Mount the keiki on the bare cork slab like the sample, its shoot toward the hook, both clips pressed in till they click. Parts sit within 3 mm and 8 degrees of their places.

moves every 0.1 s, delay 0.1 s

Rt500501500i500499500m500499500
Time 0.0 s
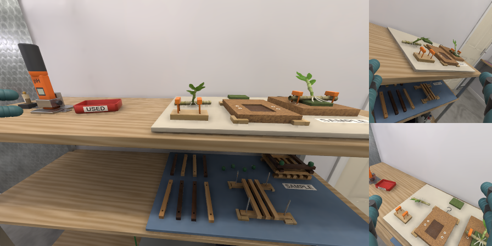C521 R564433304452528583585491552126t500425646i512574647m488574647e637477264 L452504284569508572568458440126t500575645i512426647m488426647e402538178

R500504505499501500500t500509500i500491500m500491500
R499510514497502499500t500512500i500488500m500488500
R498518524495504499500t500511500i500489500m500489500
R498524533494506499500i500499500m500499500
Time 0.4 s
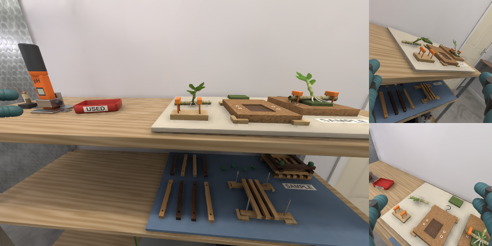C521 R564438309455532583586492550109t500436646i512562647m488562647e637478263 L452504284569508572568458440126t500575645i512426647m488426647e402538178

R497527537493507498500t500508502i500493501m500493501
R497529539493507498500t500497500i500497500m500497500
R497530541493508498500t500500499i500497499m500497499
R497531541493508499500t500500498i500500499m500500499
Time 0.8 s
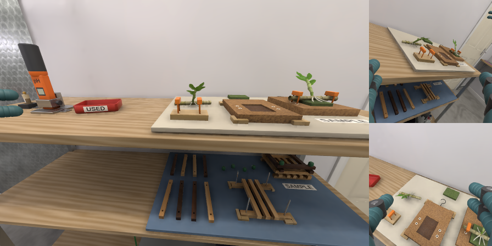C521 R563451327465542583591495541103t500438646i512558647m488558647e638476263 L452504284569508572568458440126t500575645i512426647m488426647e402538178

R496530541493508498500t500514501i500491501m500491501
R497530541494509498500t500529500i500478501m500478501
R497530541494509498500t500499500i500501500m500501500
R496530541495509498500
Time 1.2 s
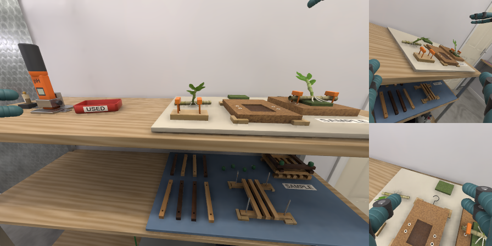C521 R562464344476552582595496530072t500457647i512545648m488545648e636466265 L452504284569508572568458440126t500575645i512426647m488426647e402538178

R496530542495510498500
R496530541495510498500
R496530541496509498500i500502499m500502499e466433513
R497529542496510498500e455437518
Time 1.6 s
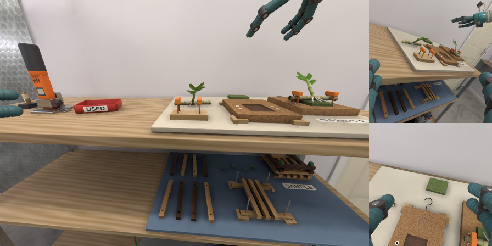C521 R561478363490558581599495516099t500442646i512557647m488557647e626441270 L452504284569508572568458440126t500575645i512426647m488426647e402538178

R496530541496510498500
R495531542497510498500
R495532541497509498500e449488534
R495534538498508498500e460509535
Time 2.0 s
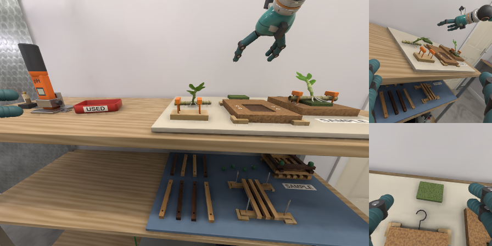C521 R560491381503563578600492502099t500441646i512558646m488558646e604426283 L452504284569508572568458440126t500575645i512426647m488426647e402538178

R497537533499507499500e473523532
R498538527499505499500e481529528
R499532520499503500500e487526521
R500525512500502500500
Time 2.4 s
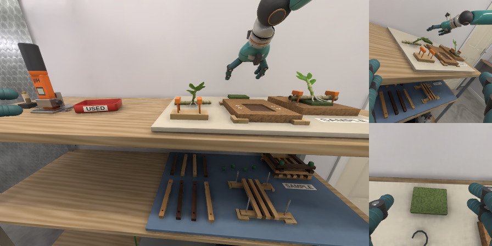C521 R560507392511565576599490495099t500441646i512558646m488558646e594436295 L452504284569508572568458440126t500575645i512426647m488426647e402538178

R500514506
hold
R500501500
hold
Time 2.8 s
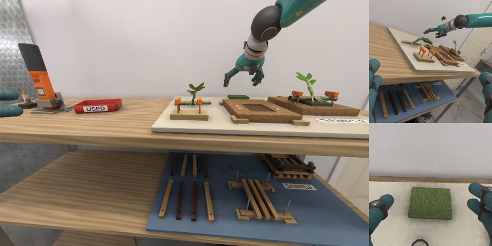C521 R560511394511564576599490494099t500441646i512558646m488558646e593438297 L452504284569508572568458440126t500575645i512426647m488426647e402538178

hold
R501499499
R503499498 B502502500
R505500496 B505504500
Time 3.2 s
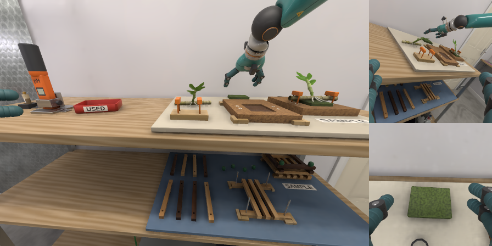C521 R560511394511564576599490494099t500441646i512558646m488558646e593438296 L452504284569508572568458440126t500575645i512426647m488426647e402538178

R506500495 B508505500
R508500495 B510506500
R511500494 B511508500
R512500492 B511508500
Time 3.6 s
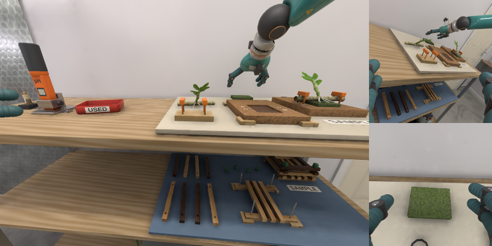C521 R564511391511564576599490494099t500441646i512558646m488558646e597438294 L452504284569508572568458440126t500575645i512426647m488426647e402538178

R511500491 B511508500
R511500491 B511508500
R512500492 B511508500
R509500494 B510507500
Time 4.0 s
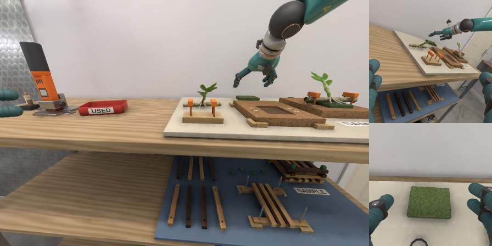C521 R569511387511564576599490494099t500441646i512558646m488558646e603438291 L452504284569508572568458440126t500575645i512426647m488426647e402538178

R507500495 B508506500
R506500496 B505504500
B503502500
R502500499
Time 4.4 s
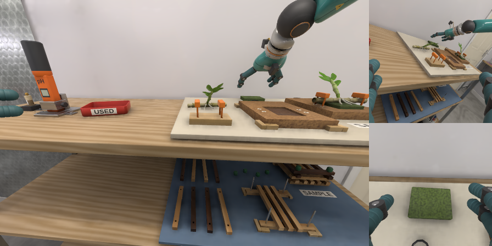C521 R571511386511564576599490494099t500441646i512558646m488558646e606438289 L452504284569508572568458440126t500575645i512426647m488426647e403538178

hold
hold
hold
hold
R501508504
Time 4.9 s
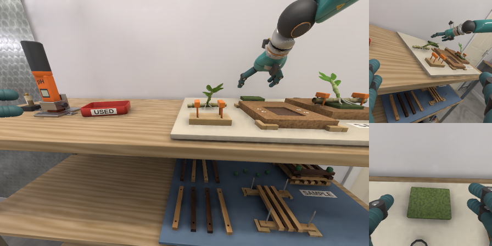C521 R572511386511564576599490494099t500441646i512558646m488558646e606438289 L452504284569508572568458440126t500575645i512426647m488426647e402538178

R501516509500499500500
R502521510
R501521508
R501519505
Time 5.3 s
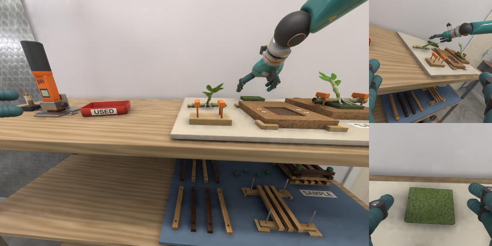C521 R572518389511564576599490495099t500441646i512558646m488558646e602441293 L452504284569508572568458440126t500575645i512426647m488426647e402538178

R501515503
R501508501
R500503500
hold
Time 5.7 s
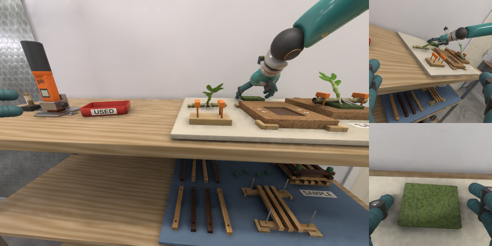C521 R572523390511564576599490495099t500441646i512558646m488558646e600443295 L452504284569508572568458440126t500575645i512426647m488426647e402538178

hold
Rt500505499i500495500m500495500
Rt500513499i500488500m500488500
Rt500512500i500487500m500487500
Rt500508500i500495500m500495500
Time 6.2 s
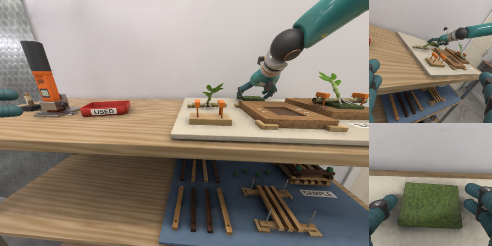C521 R572523390510564576599490495080t500451645i512548646m488548646e600443295 L452504284569508572568458440126t500575645i512426647m488426647e402538178

Rt500504500i500495500m500495500
Rt500493500i500498500m500498500
Rt500497500i500496500m500494500
Rt500502501i500494500m500493500
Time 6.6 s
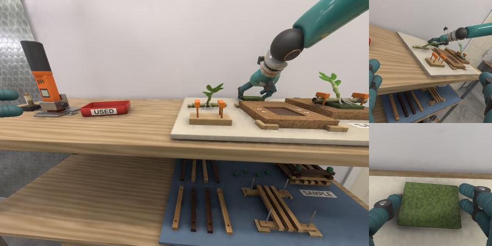C521 R572523390510564576599490495079t500449646i512544646m488545646e600443295 L452504284569508572568458440126t500575645i512426647m488426647e402538178

Rt500509500i500491500m500490500
Rt500510500i500491500m500490500
R500498500i500493499m500489499
R500488500t500509499i500495499m500487499
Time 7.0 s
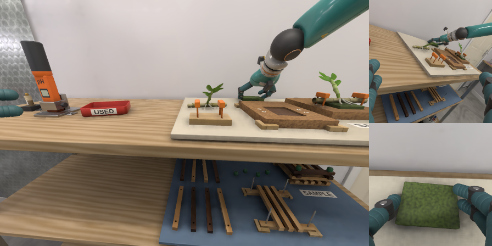C521 R572523390510564576599490495071t500452646i512535646m488544647e600443295 L452504284569508572568458440126t500575645i512426647m488426647e402538178

R500478498500498500500t500508500i500498500m500489500
R499475491498493500500t500505500i500501501m500491500
R499479484497487500500t500503500i500502501
R498488479498483500500t500502500i500503500m500492499
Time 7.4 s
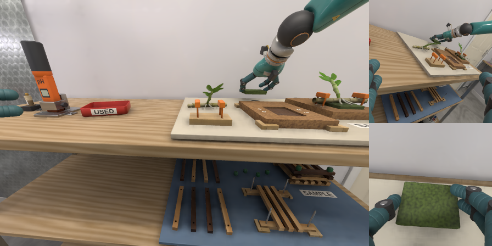C521 R572513386503566575599490505070t500452646i512534647m488544647e607438288 L452504284569508572568458440126t500575645i512426647m488426647e402538178

R498497477499482500500
R498499477499481501500t500502500i500502500m500494500
R497499477500480501500i500502500
R498500476500481500500
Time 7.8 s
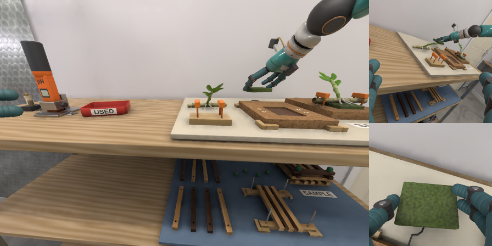C521 R570512376481567572594490533073t500450645i512536646m488543647e620441279 L452504284569508572568458440126t500575645i512426647m488426647e402538178

R498501476500481500500t500504500m500494500
R497500477500480500500t500505500i500499500m500493499
R497500477500480500500t500506500i500498500m500492499
R498500477500480500500t500507500
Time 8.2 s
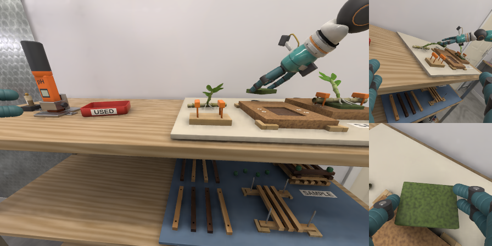C521 R569512366462566564581490558072t500451645i512537646m488543647e630448269 L452504284569508572568458440126t500575645i512426647m488426647e402538178

R498500476500480500500t500506500
R497500476500480500500t500505500m500493500e512514485
R496500477500480500500t500504500i500501500m500494500e510513487
R497500477500480500500t500503500
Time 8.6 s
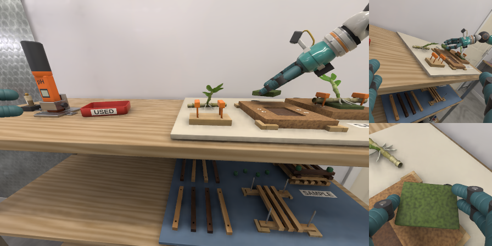C521 R567512355445567550561490579072t500451645i512536646m488543647e635455263 L452504284569508572568458440126t500575645i512426647m488426647e402538178

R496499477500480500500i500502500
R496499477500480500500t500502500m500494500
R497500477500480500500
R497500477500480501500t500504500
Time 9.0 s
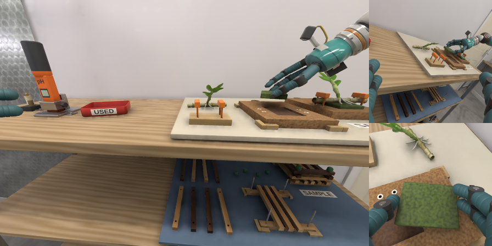C521 R565512345433567532535490593073t500450645i512537646m488543647e638462259 L452504284569508572568458440126t500575645i512426647m488426647e402538178

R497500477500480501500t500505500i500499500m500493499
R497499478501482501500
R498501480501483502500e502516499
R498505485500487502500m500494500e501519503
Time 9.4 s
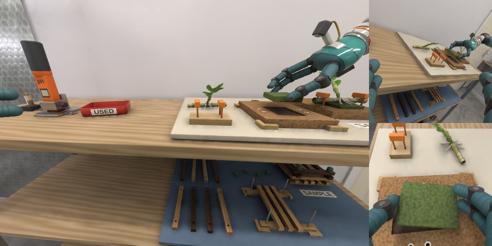C521 R564512335425565513509490599068t500453645i512537646m488539646e639468259 L452504284569508572568458440126t500575645i512426647m488426647e402538178

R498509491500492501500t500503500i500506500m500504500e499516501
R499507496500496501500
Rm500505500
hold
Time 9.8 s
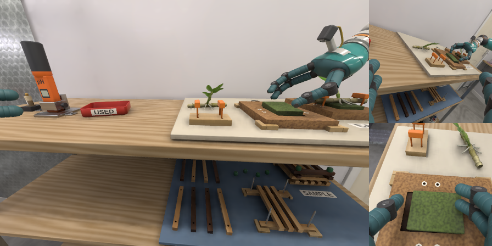C521 R563515332423564507501490599069t500456645i512542646m488542646e639473259 L452504284569508572568458440126t500575645i512426647m488426647e402538178

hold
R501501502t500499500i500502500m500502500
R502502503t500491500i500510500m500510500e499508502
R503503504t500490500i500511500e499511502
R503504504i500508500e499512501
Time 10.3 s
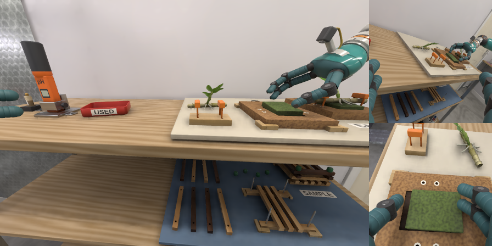C521 R564515333423564507501490599079t500451645i512547647m488548646e639475260 L452504284569508572568458440126t500575645i512426647m488426647e402538178

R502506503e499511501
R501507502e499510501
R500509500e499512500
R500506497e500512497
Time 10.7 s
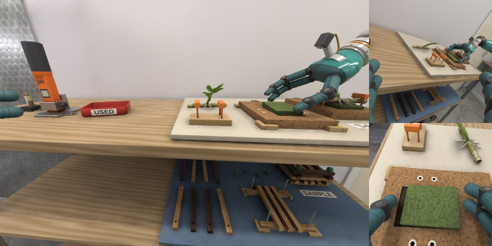C521 R565518334423564507501490599089t500446645i512552647m488552646e638480260 L452504284569508572568458440126t500575645i512426647m488426647e402538178

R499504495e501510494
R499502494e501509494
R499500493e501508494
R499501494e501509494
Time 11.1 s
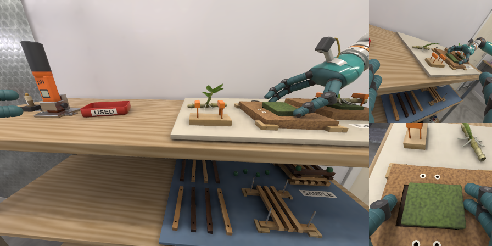C521 R564520332423564508501490599090t500446645i512552647m488552646e638485258 L452504284569508572568458440126t500575645i512426647m488426647e402538178

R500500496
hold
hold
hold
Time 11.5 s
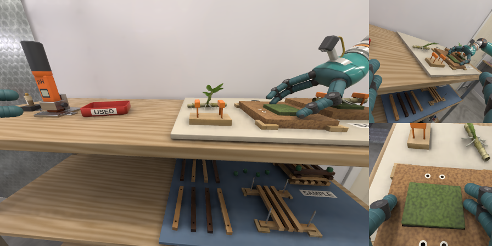C521 R564520331423564507501490599090t500446645i512552647m488553646e639486257 L452504284569508572568458440126t500575645i512426647m488426647e402538178

R499490502
R497479504500500499500
R491468506500499496500
R485465506500499494500
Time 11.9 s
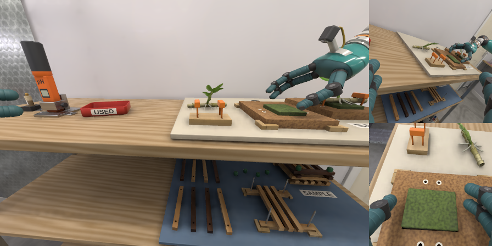C521 R562511332425566507500490599090t500446645i512552647m488552646e638481260 L452504284569508572568458440126t500575645i512426647m488426647e402538178

R483473507500499493500
R483484508499500493500
R483488508499500493500
R483489508500499493500
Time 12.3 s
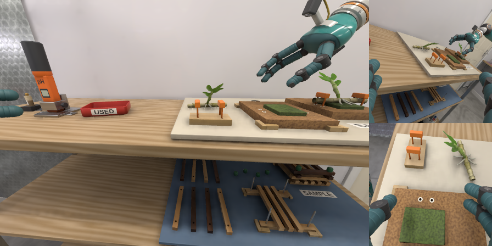C521 R556503335432573506499491600090t500446645i512552647m488552646e636470266 L452504284569508572568458440126t500575645i512426647m488426647e402538178

R484491508500499493500e488481519
R485493508500500494500e489500520
R484495509500500493500e488513523 Le500501499
R483497508500499493500e486520525
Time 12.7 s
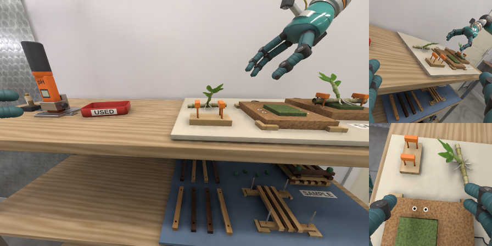C521 R549500339441580505497491600090t500446645i512552647m488552646e630464278 L452504284569508572568458440126t500575645i512426647m488426647e402538178

R483496509500499493500e483519526
R480497510499499491500e475523533
R471495514499499488500e460524544
R463494519499499485500e447513550
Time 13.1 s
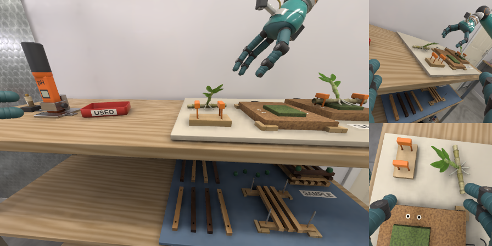C521 R540499344452588503495493600090t500446645i512552647m488552646e618474293 L452505284569508572568458440126t500575645i512426647m488426647e402538178

R458491521500499483500e439498548
R457494520500498482500e436488542
R458495520500498482500e438476532
R459502520500499482500e439472524
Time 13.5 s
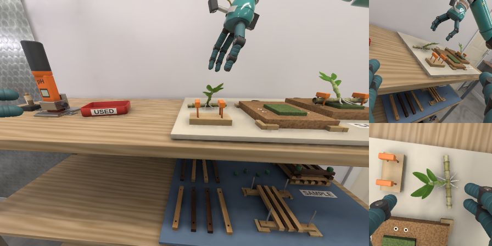C521 R525496352474596502492496600090t500446645i512552647m488552646e598472308 L452504284569508572568458440126t500575645i512426647m488426647e402538178

R462512518500499484500e443476517
R468520515500499487500e450487511
R477519512500499490500e461496506
R486514507500499494500
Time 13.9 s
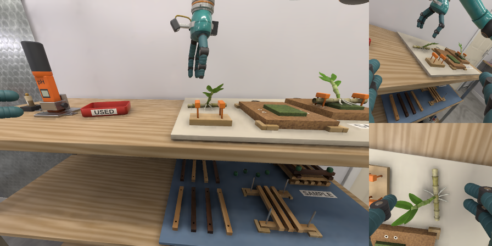C521 R510503360498600500490500599090t500446645i512552647m488552646e569463316 L452505284569508572568458440126t500575645i512426647m488426647e403538178

R494508503
hold
hold
hold
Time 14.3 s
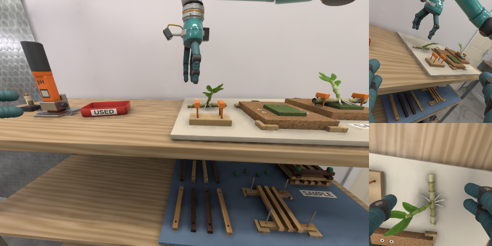C521 R508505361500600500490500599090t500446645i512552647m488552646e566464317 L452504284569508572568458440126t500575645i512426647m488426647e402538178

R503509501t500509500i500494500m500493500
R506518501t500515500i500488500m500487500
R506526501t500513500i500488500m500487500
R503529501t500507500i500488500m500487500
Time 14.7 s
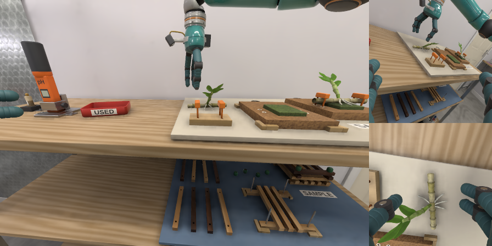C521 R510511361500600500490500599068t500458645i512543647m488542646e569467317 L452504284569508572568458440126t500575645i512426647m488426647e402538178

R501529500i500488500m500488500
R500525500t500502500i500488500m500488500
R500521500t500510500i500488500m500488500
R500515500t500512500i500488500m500489500
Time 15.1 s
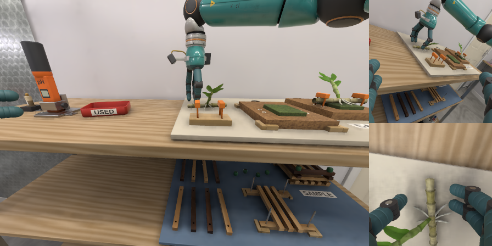C521 R510522361500600500489500599050t500462645i512530647m488529646e570472317 L452504284569508572568458440126t500575645i512426647m488426647e402538178

R500508499t500512500i500495500m500496500
Rt500511500i500495500m500496500
R500500500t500502500
Rt500504499i500493499m500494499
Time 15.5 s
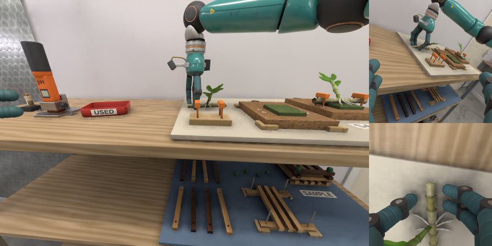C521 R510525361500600500489500599030t500476645i512522647m488522646e570474317 L452504284569508572568458440126t500575645i512426647m488426647e402538178

Rt500505498i500492498m500492499
Rt500505500i500495500m500496500
Ri500497501m500497501
Rt500502501i500497501m500497501
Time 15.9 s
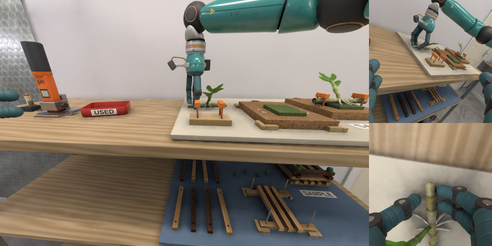C521 R510525361500600500489500599020t500480645i512516646m488517646e570474316 L452504284569508572568458440126t500575645i512426647m488426647e402538178

Rt500504500i500496500
Rt500504500i500495500m500495500
Rt500504500i500495500m500495500
Rt500504500i500495500m500495500
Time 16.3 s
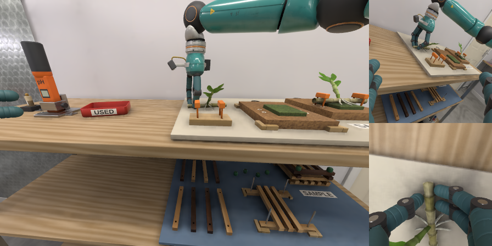C521 R510524361500600500489500599012t500483645i512512647m488512647e570474316 L452504284569508572568458440126t500575645i512426647m488426647e402538178

Rt500501500i500499500m500499500
Rt500504498i500497498m500497498
Rt500508497i500494497m500494497
Rt500511495i500492496m500492496
Rt500510496
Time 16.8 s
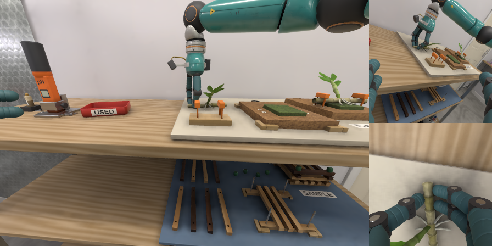C521 R510524361500600500489500599010t500484645i512511646m488511646e570473316 L452504284569508572568458440126t500575645i512426647m488426647e402538178

Rt500510496i500492497m500492497
R500498500
R501489500500501500500
R502477500500503500500
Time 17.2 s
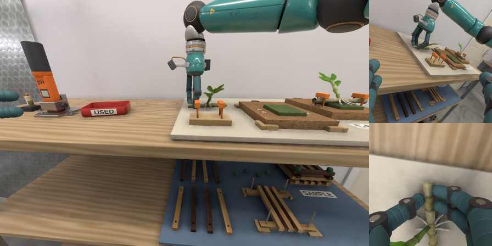C521 R510524361500600500490500599009t500485645i512510646m488511646e570473317 L452504284569508572568458440126t500575645i512426647m488426647e402538178

R505468498500509500500
R510467495500514499500
R513476495500517499500
R513489495500519500500
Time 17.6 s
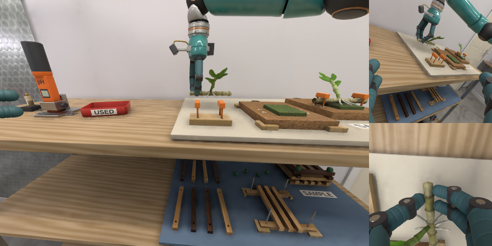C521 R513511360500600500505500600009t500485645i512510646m488511646e573467316 L452504284569508572568458440126t500575645i512426647m488426647e402538178

R512497494499519500500
R513499494499519499500
R513500495500519499500
R513500495500518500500
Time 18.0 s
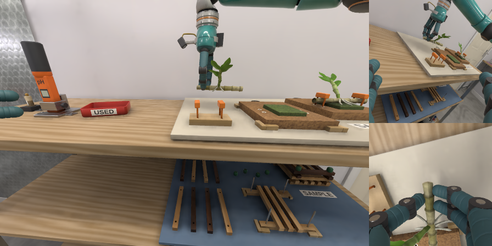C521 R519509357500600500533500594009t500485645i512510646m488511646e579466315 L452504284569508572568458440126t500575645i512426647m488426647e402538178

R513500494500518500500
R513500494500519500500
R513500494499519499500
R513500495499518499500
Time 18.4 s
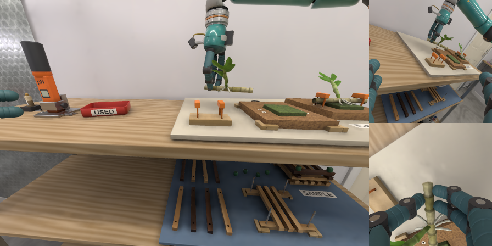C521 R524509354500600500559500581009t500485645i512510646m488511646e586466313 L452504284569508572568458440126t500575645i512426647m488426647e402538178

R513500495500518500500
R513500494500519500500
R513500494500519500500
R513499494500519499500
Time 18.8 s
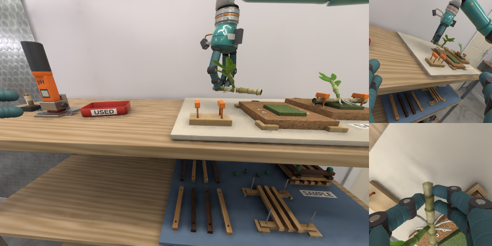C521 R530509352500600500579500562009t500485645i512510646m488511646e592466311 L452504284569508572568458440126t500575645i512426647m488426647e402538178

R512500494500519499500
R512500495500518500500
R513500495499518500500
R514499494499519500500
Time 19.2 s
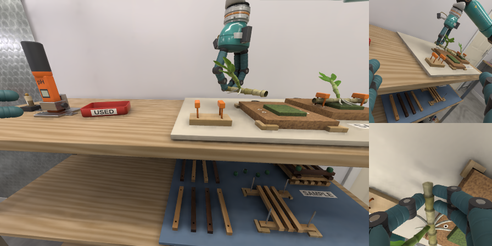C521 R536509349500600500593500537009t500485645i512510646m488511646e597465308 L452504284569508572568458440126t500575645i512426647m488426647e402538178

R513500494500519499500
R513500495500519499500
R513500495500519500500
R513500494500518500500
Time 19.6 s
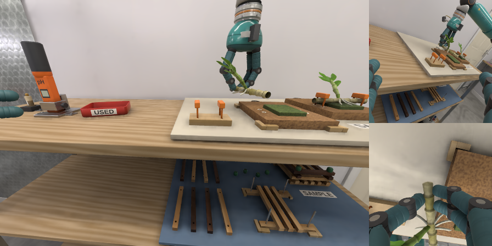C521 R541509347500600500600500509009t500485645i512510646m488511646e603464305 L452504284569508572568458440126t500575645i512426647m488426647e402538178

R513500494500518500500
R512499495500519500500
R512500494499519499500
R513500494499519499500
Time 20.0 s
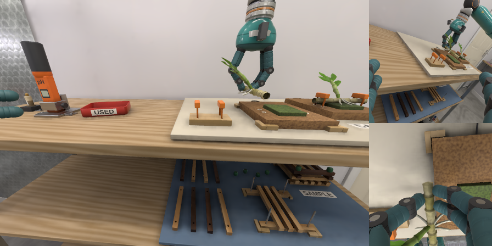C521 R547509344500600500598500481009t500485645i512510646m488511646e608463301 L452504284569508572568458440126t500575645i512426647m488426647e402538178

R513500494500518500500
R513499494500518500500
R513500495500519500500
R513500495500519500500
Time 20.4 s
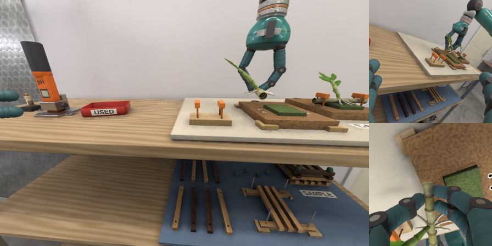C521 R552509342500600500589500454009t500485645i512510646m488511646e612461297 L452504284569508572568458440126t500575645i512426647m488426647e402538178

R513500495500519499500
R513500494500518499500
R513500494500518500500
R513499494500519500500
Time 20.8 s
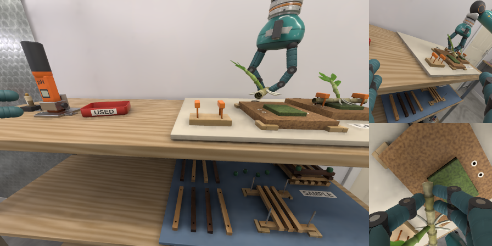C521 R557510339500600500575500433009t500485645i512510646m488511646e616460294 L452504284569508572568458440126t500575645i512426647m488426647e402538178

R513500494499519500500
R512500495499519500500
R512500495500519500500
R513500494500518500500
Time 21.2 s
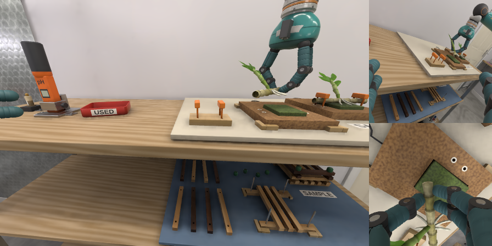C521 R564509337500600500549500413009t500485645i512510646m488511646e621457288 L452504284569508572568458440126t500575645i512426647m488426647e402538178

R513500494500518499500
R513499495500518499500
R513500495500518500500
R513501494500519500500
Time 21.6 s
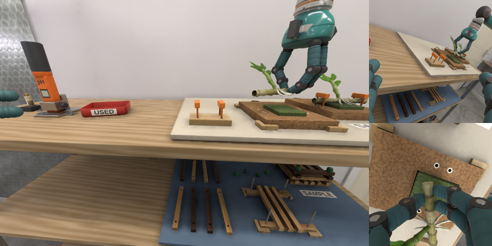C521 R569509335500600500527500404009t500485645i512510646m488511646e623454284 L452504284569508572568458440126t500575645i512426647m488426647e402538178

R512506494500518500500
R511510495500516500500
R509512496500513500500
R506510498500509500500
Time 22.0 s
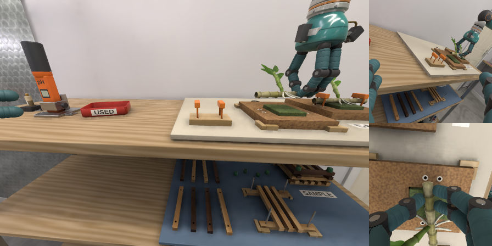C521 R574512332500600500498500400009t500485645i512510646m488511646e627451278 L452504284569508572568458440126t500575645i512426647m488426647e402538178

R503506499
R501502500500501500500
hold
hold
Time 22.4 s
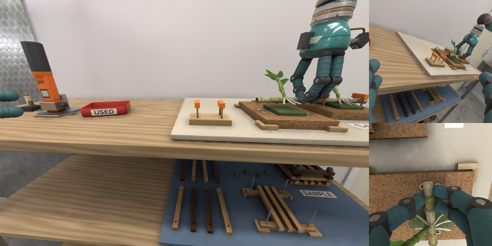C521 R576515331500600500492500400009t500485645i512510646m488511646e627451277 L452504284569508572568458440126t500575645i512426647m488426647e402538178

R500503499500502500500
R500506499500503500500
R500508499500502500500
R500507499
R500505499
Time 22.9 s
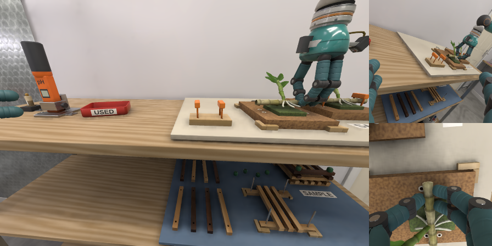C521 R576517331500600500489500401009t500485645i512510646m488511646e627452277 L452504284569508572568458440126t500575645i512426647m488426647e402538178

hold
R500500500
hold
Rt500508497i500494498m500495498
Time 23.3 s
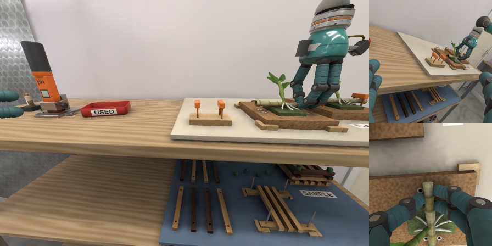C521 R576518331500600500489500401009t500485645i512511646m488511646e627452277 L452504284569508572568458440126t500575645i512426647m488426647e402538178

Rt500503499i500498499m500498499
Rt500499500i500501500m500501500
Rt500498500i500502500m500502500
Rt500497500i500503500m500503500
Rt500496500i500504500m500504500
Rt500495500i500507500m500507500
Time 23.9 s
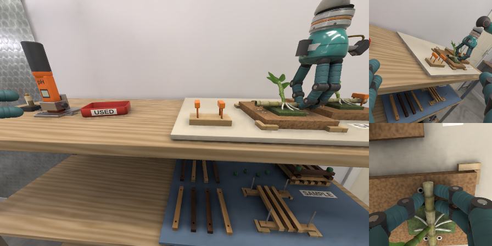C521 R576518331500600500489500401014t500482645i512513647m488513646e627452277 L452504284569508572568458440126t500575645i512426647m488426647e402538178

Rt500498500i500506500
Rt500499500
hold
R500498500i500501500
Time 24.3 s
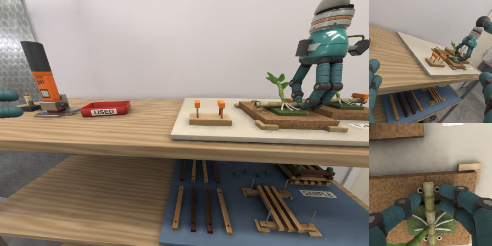C521 R576518331500600500489500401024t500479645i512520647m488520646e627452277 L452504284569508572568458440126t500575645i512426647m488426647e402538178

R499488499
R497477499500498500500
R492469497500494500500
R486467495500489500500
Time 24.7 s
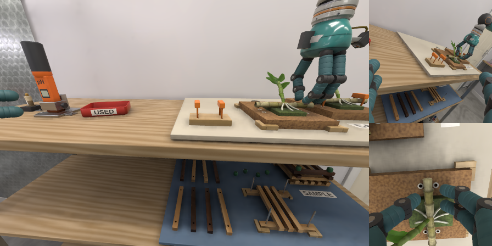C521 R575511330500600500491500400025t500479645i512520647m488520646e627450277 L452504284569508572568458440126t500575645i512426647m488426647e402538178

R482477495500484500500
R479491497500482500500e492503513
R478498498500481500500
R478499499500481500500
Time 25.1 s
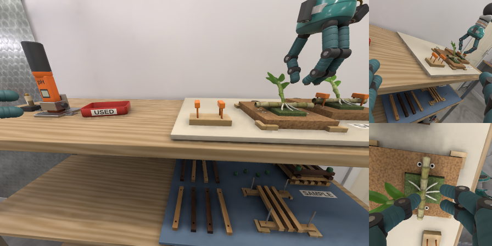C521 R568503329500600500511500401025t500479645i512520647m488520646e625451281 L452504284569508572568458440126t500575645i512426647m488426647e402538178

R478500498500481500500
R478500498500481500500
R478499498500481500500
R477499499500481501500
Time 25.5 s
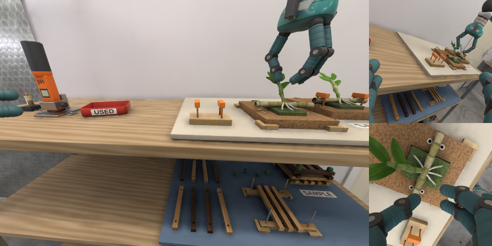C521 R557503328500600501543500410025t500479645i512520647m488520646e619455290 L452504284569508572568458440126t500575645i512426647m488426647e402538178

R478499498499481501500
R478499498500481500500
R478499498500481500500
R478499498500481500500
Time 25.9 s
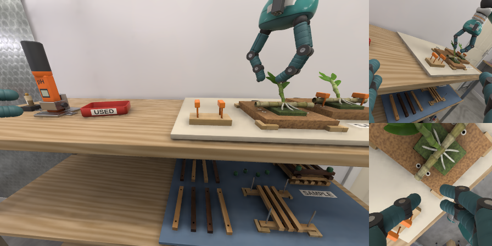C521 R547502327500600500567500426025t500479645i512520647m488520646e612458297 L452504284569508572568458440126t500575645i512426647m488426647e402538178

R478499499500481501500
R478499498500481501500
R478500498500481500500
R478500498500481500500
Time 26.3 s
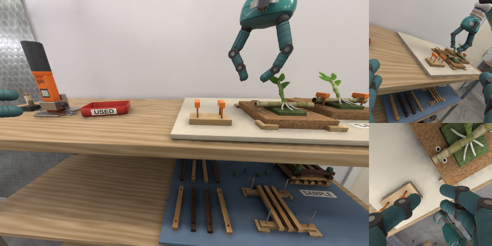C521 R537502327500600500585500448025t500479645i512520647m488520646e605461303 L452504284569508572568458440126t500575645i512426647m488426647e402538178

R478500498500482500500e482501511
R478501498500481500500
R479503498500482501500
R481507498500484501500
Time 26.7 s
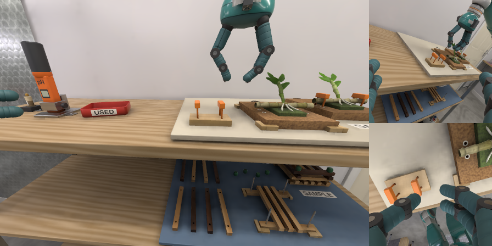C521 R529502326500600500596500471025t500479645i512520647m488520646e599462307 L452505284569508572568458440126t500575645i512426647m488426647e402538178

R485506499500487500500
R490505499500491500500
R495503499
R498501499500499500500
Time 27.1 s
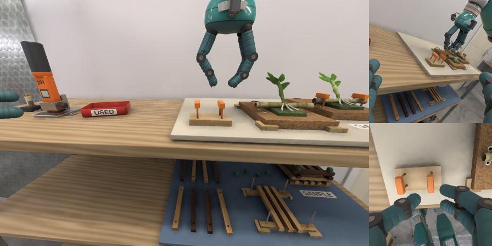C521 R522505325500600500600500491025t500479645i512520647m488520646e593465310 L452505284569508572568458440126t500575645i512426647m488426647e403538178

R500500500
hold
hold
hold
R501507501
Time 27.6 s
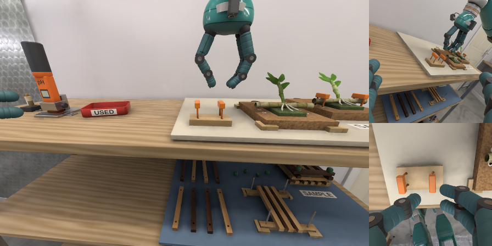C521 R522505325500600500600500492025t500479645i512520647m488520646e593465310 L452505284569508572568458440126t500575645i512426647m488426647e402538178

R503514501
R503519501500501500500
R503519501
R501517500
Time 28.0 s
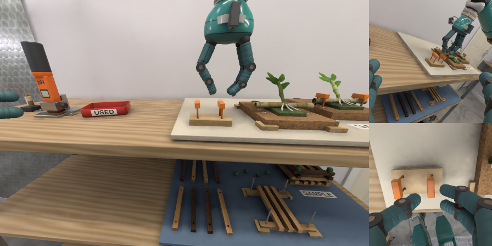C521 R523511326500600500600500491025t500479645i512520647m488520646e594468309 L452505284569508572568458440126t500575645i512426647m488426647e402538178

R501513500
R500507500
hold
hold
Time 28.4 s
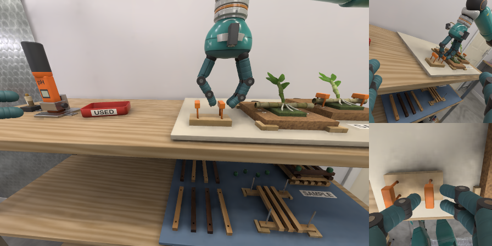C521 R523516326500600500600500491025t500479645i512520647m488520646e595469309 L452505284569508572568458440126t500575645i512426647m488426647e402538178

Rt500503500i500496500m500496500
R500500500t500504500i500495500
Ri500495500m500495500
Rt500504500i500495500m500495500
Rt500504500i500495500m500495500
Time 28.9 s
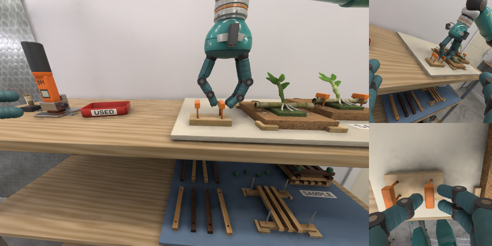C521 R523516326500600500600500491017t500482645i512516647m488516646e595469309 L452505284569508572568458440126t500575645i512426647m488426647e402538178

Rt500504500i500495500m500495500
Rt500504500i500495500m500495500
Rt500499500i500499500m500498500
Rt500513494i500489495m500490496
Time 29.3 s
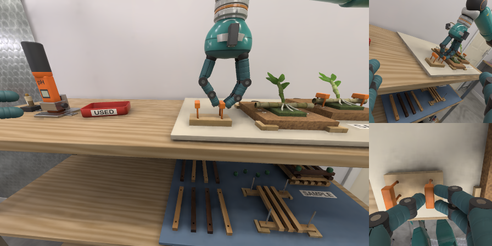C521 R523516326500600500600500491010t500485646i512512647m488512647e595469309 L452505284569508572568458440126t500575645i512426647m488426647e402538178

Rt500527485i500479489m500480490
Rt500536476i500471483m500472484
Rt500534477
R499498500m500472484
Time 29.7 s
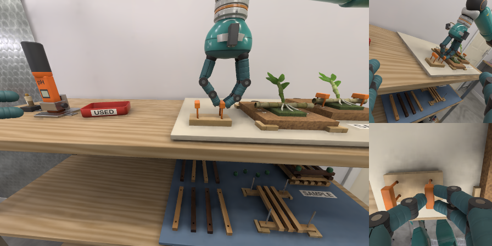C521 R523516326500600500600500491006t500488644i512510646m488510646e595469309 L452505284569508572568458440126t500575645i512426647m488426647e402538178

R499490500
R499479500t500533479
R502469501
R508464501e504477497
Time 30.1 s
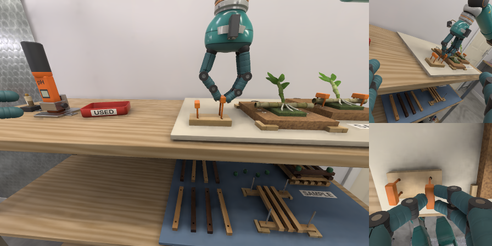C521 R523509326500600500600500491005t500488644i512510646m488511646e594466309 L452505284569508572568458440126t500575645i512426647m488426647e402538178

R523473501e520474488
R540485502e534481479
R549494503e540488473
R550498503
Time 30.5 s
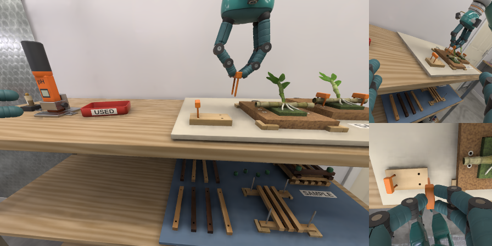C521 R533499326500600500600500490005t500488644i512510646m488511646e602458304 L452504284569508572568458440126t500575645i512426647m488426647e402538178

R550500503
R550500503500500500500
R550500503
R549501503
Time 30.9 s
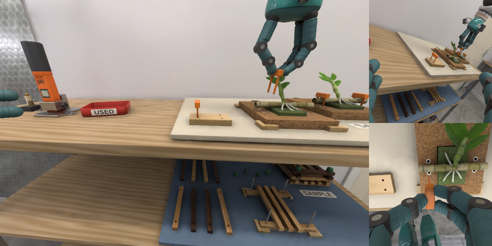C521 R558499328500600500600500490005t500488644i512510646m488511646e621452286 L452504284569508572568458440126t500575645i512426647m488426647e402538178

R544505505
R538509507
R524514507
R510515506
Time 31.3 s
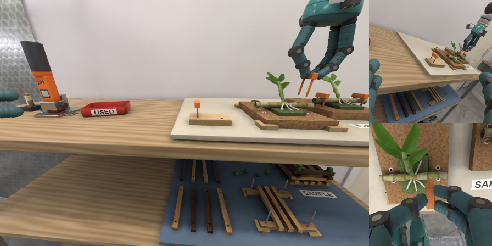C521 R576502330500600500600500490005t500488644i512510646m488511646e627448276 L452504284569508572568458440126t500575645i512426647m488426647e402538178

R503510504
R500503502
hold
hold
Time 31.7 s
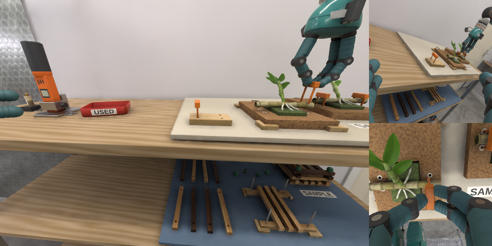C521 R577505331500600500600500491005t500488644i512510646m488511646e627449276 L452504284569508572568458440126t500575645i512426647m488426647e402538178

R499503499500500497500t500532480i500470483m500471483
R498507499499499495500
R498510500499499496500
R500511500
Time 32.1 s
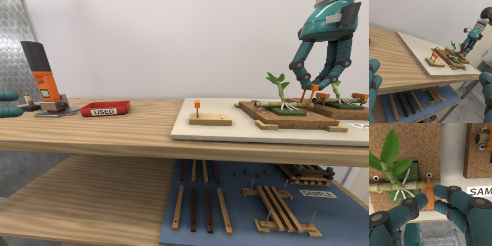C521 R577508331505600499599495491005t500488644i512510646m488510646e626451279 L452504284569508572568458440126t500575645i512426647m488426647e402538178

hold
R500503500
hold
R500500500
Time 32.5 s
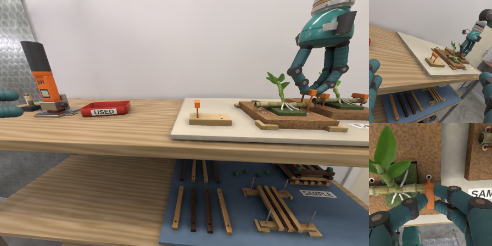C521 R577510331505600499599494491005t500488644i512510646m488510646e626451279 L452504284569508572568458440126t500575645i512426647m488426647e402538178

hold
R501502500501500500500
R501505500
R500507500
R500508500
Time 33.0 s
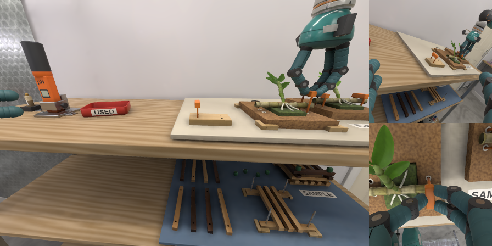C521 R577511331505600500599495491005t500488644i512510646m488510646e626451278 L452504284569508572568458440126t500575645i512426647m488426647e402538178

R500512500
R500515500
R500515500
R500519500t500533478i500471483m500472484
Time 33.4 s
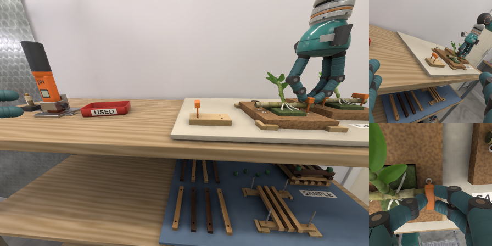C521 R577515331505600501599495491005t500488644i512510646m488510646e627452279 L452504284569508572568458440126t500575645i512426647m488426647e403538178

R500519500
hold
R501511500498500501500
R501505500
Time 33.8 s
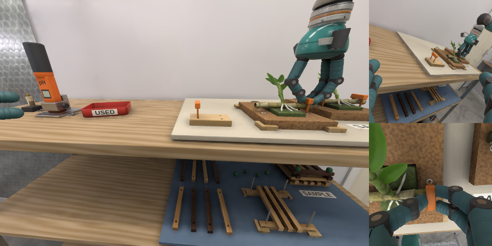C521 R577515331506600501599494491005t500490642i512512646m488512645e627452279 L452505284569508572568458440126t500575645i512426647m488426647e403538179

R501500500
R501496500
R501495500
hold
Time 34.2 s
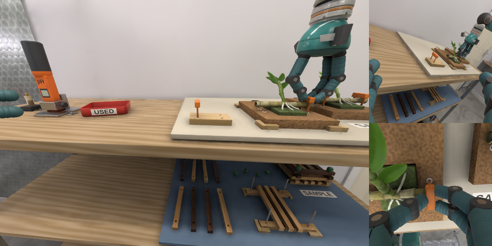C521 R577514331505600499599495491005t500489643i512511646m488511646e627452278 L452504284569508572568458440126t500575645i512426647m488426647e402538178

hold
hold
R500501500t500525485i500477489m500478489
R500503500t500509496i500492497m500492497
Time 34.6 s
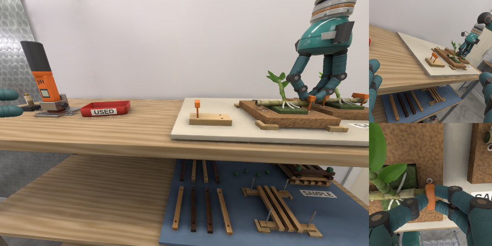C521 R577513331505600500599495491005t500489643i512511646m488511646e627451278 L452504284569508572568458440126t500575645i512426647m488426647e402538178

R500503499t500499500i500501500m500501500
Rt500498500i500502500m500502500
Rt500497500i500503500m500503500
R500499500t500497500i500504500m500504500
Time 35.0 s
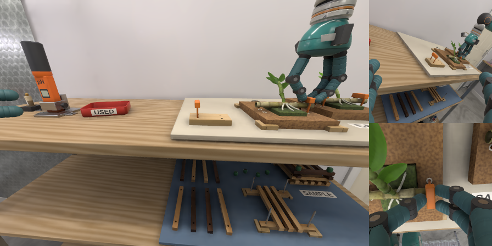C521 R577514331505600500600495491011t500486644i512514646m488514646e627451278 L452504284569508572568458440126t500575645i512426647m488426647e402538178

R499490499t500493501i500506500m500506500
R495479498t500495501
R482475496t500496501
R469477495t500498501i500502500
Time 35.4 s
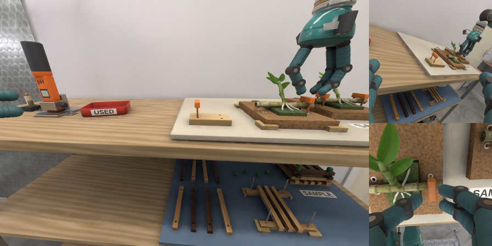C521 R574507330505600500599495491022t500480644i512519646m488519646e626451280 L452504284569508572568458440126t500575645i512426647m488426647e402538178

R457486496500500501500
R450494497
R448498498500500501500e471514535
R449499498e466511534
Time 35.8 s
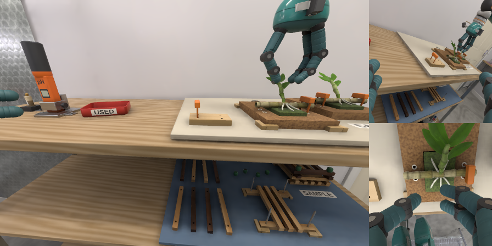C521 R553503329503600500600497491024t500479645i512520646m488520646e616457293 L452504284569508572568458440126t500575645i512426647m488426647e402538178

R449499498500500501500t500499500e463510532
R448499498
R447498498500500502500
R447500498e459499522
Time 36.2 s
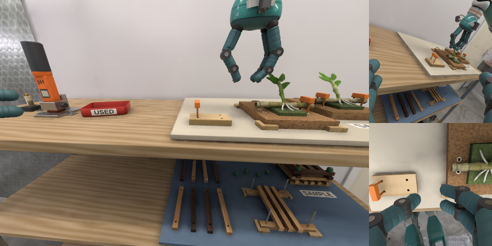C521 R530502328502600500600498491025t500478645i512520646m488520646e599461307 L452504284569508572568458440126t500575645i512426647m488426647e402538178

R448502498e458495519
R452506498500500501500e461498515
R468518498e476508509
R484528499e490515504
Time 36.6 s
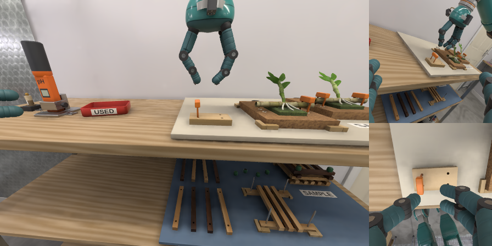C521 R511505327501600500600499491025t500478645i512520646m488520646e583461314 L452504284569508572568458440126t500575645i512426647m488426647e402538178

R496530500500501501500
R499521500
R500511500
hold
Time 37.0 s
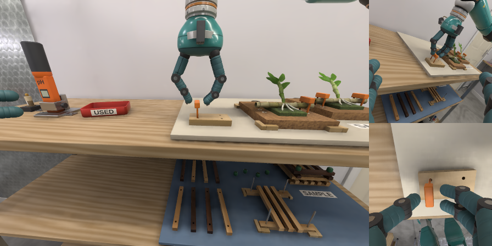C521 R509515327500600500600500490025t500478645i512520646m488520646e582466314 L452505284569508572568458440126t500575645i512426647m488426647e402538178

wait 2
Rt500504500i500495500m500496500
hold
Rt500504500
Rt500504500i500495500m500496500
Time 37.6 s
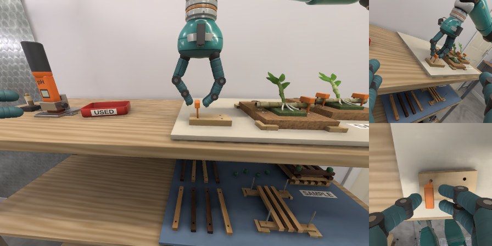C521 R509515327500600500600500490019t500481645i512517646m488517646e582466314 L452505284569508572568458440126t500575645i512426647m488426647e402538178

Rt500504500i500495500m500496500
Rt500504500i500495500m500496500
Rt500504500i500495500m500496500
Rt500499500i500498500m500496500
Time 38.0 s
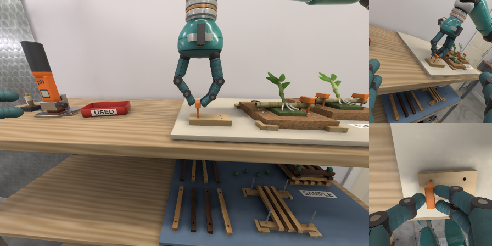C521 R509515327500600500600500490011t500485645i512512647m488513646e582466314 L452505284569508572568458440126t500575645i512426647m488426647e402538178

Rt500506498i500495498m500496499
Rt500521489i500484492m500486493
Rt500533479i500475486m500477487
Rt500535476i500472484m500473485
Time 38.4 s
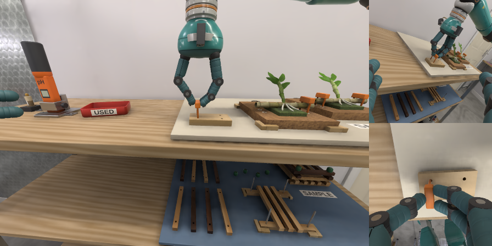C521 R510515327500600500600500490007t500487645i512510646m488511646e582466314 L452505284569508572568458440126t500575645i512426647m488426647e402538178

Rt500534477i500472484
Rt500533478i500471484
R499493500
R499482500
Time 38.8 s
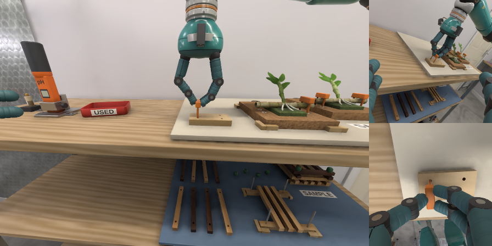C521 R510515327500600500600500490005t500488644i512510646m488511646e582466314 L452505284569508572568458440126t500575645i512426647m488426647e402538178

R505473501
R514467501
R529473503
R545486505
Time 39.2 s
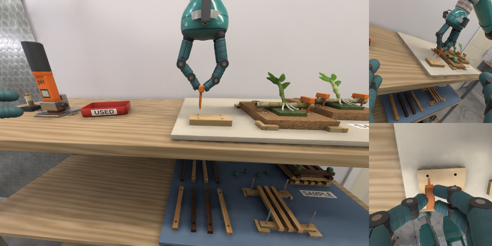C521 R514503328500600500600500490005t500488644i512510646m488511646e587460312 L452505284569508572568458440126t500575645i512426647m488426647e403538178

R554497505
R555499506
R553501506500499500500
R552503506
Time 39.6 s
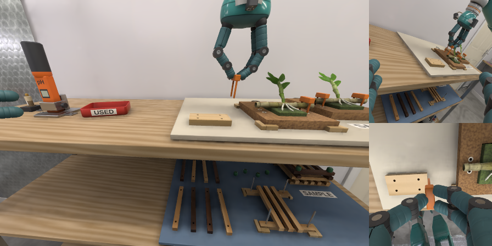C521 R536501330500600500600500490005t500488644i512510646m488511646e607458301 L452505284569508572568458440126t500575645i512426647m488426647e402538178

R541506507
R525511509
R510511508
R503506505
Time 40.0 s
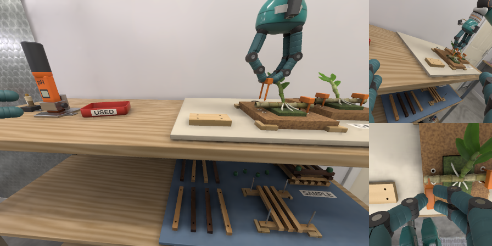C521 R552505333500600500600500491005t500488644i512510646m488511646e615457294 L452505284569508572568458440126t500575645i512426647m488426647e402538178

hold
hold
hold
R499504499500501498500
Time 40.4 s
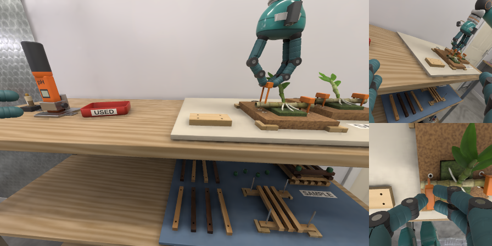C521 R552505334500600500600500491005t500488644i512510646m488511646e615457294 L452504284569508572568458440126t500575645i512426647m488426647e402538178

R499508498500502496500t500532479i500471483m500473485e495498504
R500510499500502497500e498500502
R500509500
R500507500
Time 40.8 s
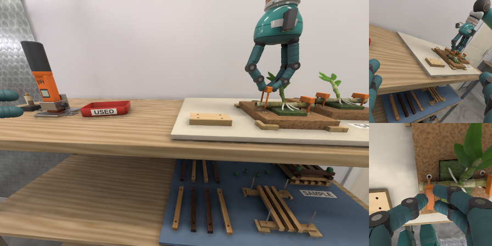C521 R552509333504600500599496489005t500488644i512510646m488511646e614458296 L452504284569508572568458440126t500575645i512426647m488426647e402538178

hold
hold
hold
R500502500
R501505500
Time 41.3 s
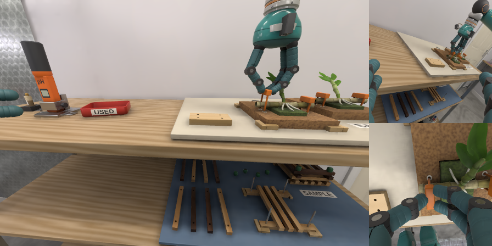C521 R552510333504600500599496489005t500488644i512510646m488511646e614458296 L452504284569508572568458440126t500575645i512426647m488426647e402538178

R501507499
R500509499
R500512500
R500514500
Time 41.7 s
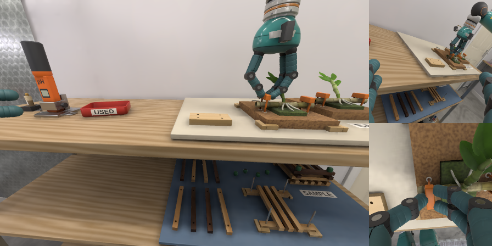C521 R552514333504600500599496489005t500488644i512510646m488511645e614459295 L452504284569508572568458440126t500575645i512426647m488426647e402538178

R500515500
R500519500
R500519499499500499500t500532479i500472485
hold
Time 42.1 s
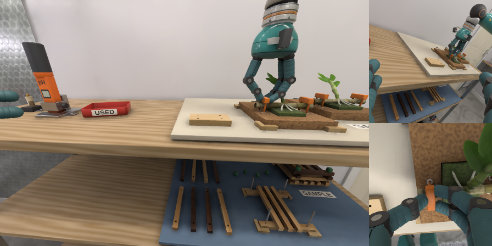C521 R552515334504600502599497489005t500490643i512511645m488512645e614460296 L452505284569508572568458440126t500575645i512426647m488426647e403538179

R501512500
R501505500
R501500499
R501496499
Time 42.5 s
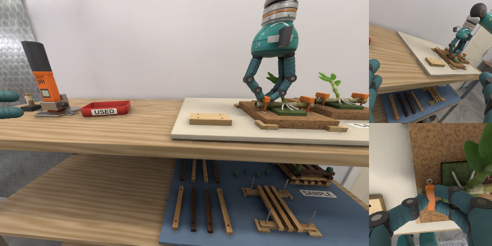C521 R552514333504600500599496489005t500489643i512511646m488512645e614460296 L452504284569508572568458440126t500575645i512426647m488426647e402538178

R500496499
R500496500
hold
hold
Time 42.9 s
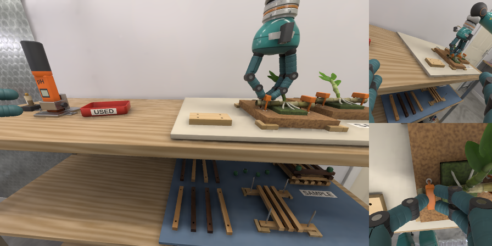C521 R552513333504600500599496489005t500489643i512511646m488512645e614459296 L452504284569508572568458440126t500575645i512426647m488426647e402538178

R500502500t500525486i500477489m500478490
R500504500t500509496i500492497m500492497
Rt500499500i500501500m500501500
Rt500498500i500502500m500502500
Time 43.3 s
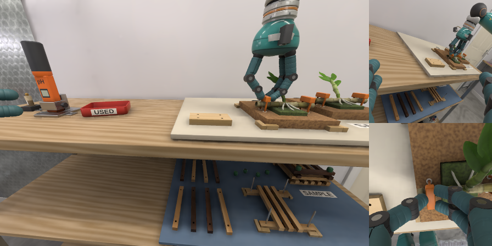C521 R552514333504600500599496489008t500488644i512512646m488513646e614460296 L452504284569508572568458440126t500575645i512426647m488426647e402538178

Rt500498500i500503500m500503500
R500499500t500497500i500504500m500504500
R500490499t500486501i500514500m500513500
R500478498t500476501i500521500m500520500
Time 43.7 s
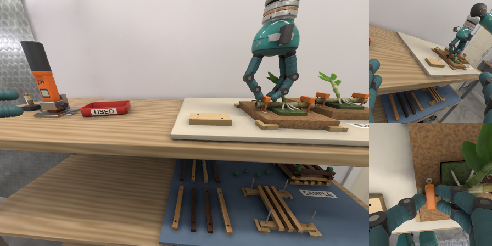C521 R552512333504600500599496489019t500482644i512518646m488518646e614459296 L452504284569508572568458440126t500575645i512426647m488426647e402538178

R502467496504500500500t500471501i500527500m500526500
R504463493509500500500t500471501i500528500m500528501
R506467492513500500500t500479500i500523500m500523500
R508474492516500499500t500488500
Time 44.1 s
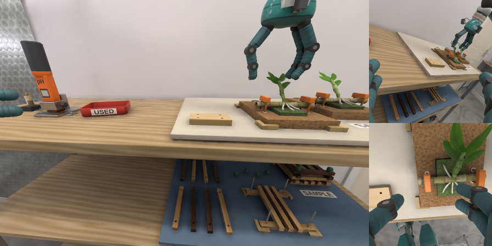C521 R553498331504599512599497488084t500449646i512549647m488549647e617453291 L452504284569508572568458440126t500575645i512426647m488426647e402538178

R509479493518499499500
R509480494518499500500
R509479494518500500500m500501500
R509480493517500499500
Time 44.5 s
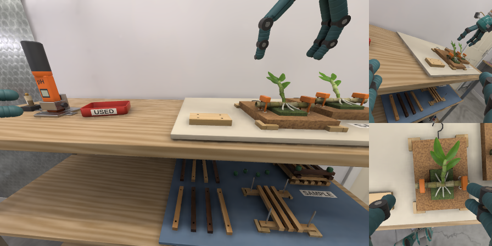C521 R557488328505592539599500488094t500444646i512555647m488555646e624447281 L452504284569508572568458440126t500575645i512426647m488426647e402538178

R509481494516500499500
R508483495515499500500
R506487496512499500500
R504491497508500500500
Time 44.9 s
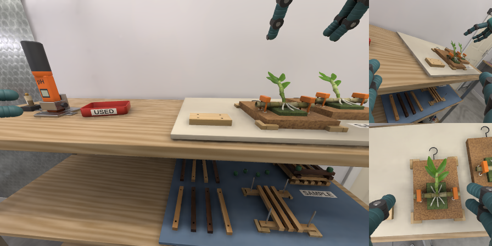C521 R561481327505582557599501489095t500444646i512555647m488555646e627443272 L452504284569508572568458440126t500575645i512426647m488426647e402538178

R502496499504500500500
hold
hold
R500500500
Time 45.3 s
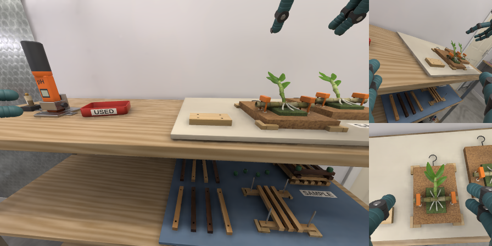C521 R561479326505579561599501489095t500444646i512555647m488555646e629442268 L452504284569508572568458440126t500575645i512426647m488426647e402538178

hold
hold
hold
hold
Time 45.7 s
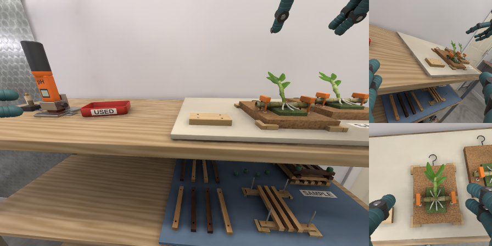C521 R561479326505579561599501489095t500444646i512555647m488555646e629442268 L452504284569508572568458440126t500575645i512426647m488426647e402538178

hold
hold
hold
hold
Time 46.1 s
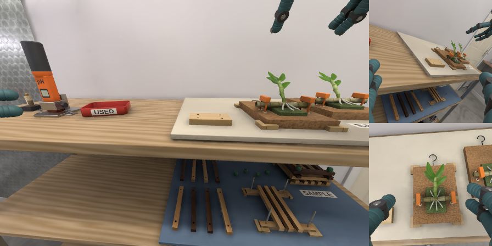C521 R561479326505579561599501489095t500444646i512555647m488555646e629442268 L452504284569508572568458440126t500575645i512426647m488426647e402538178

done
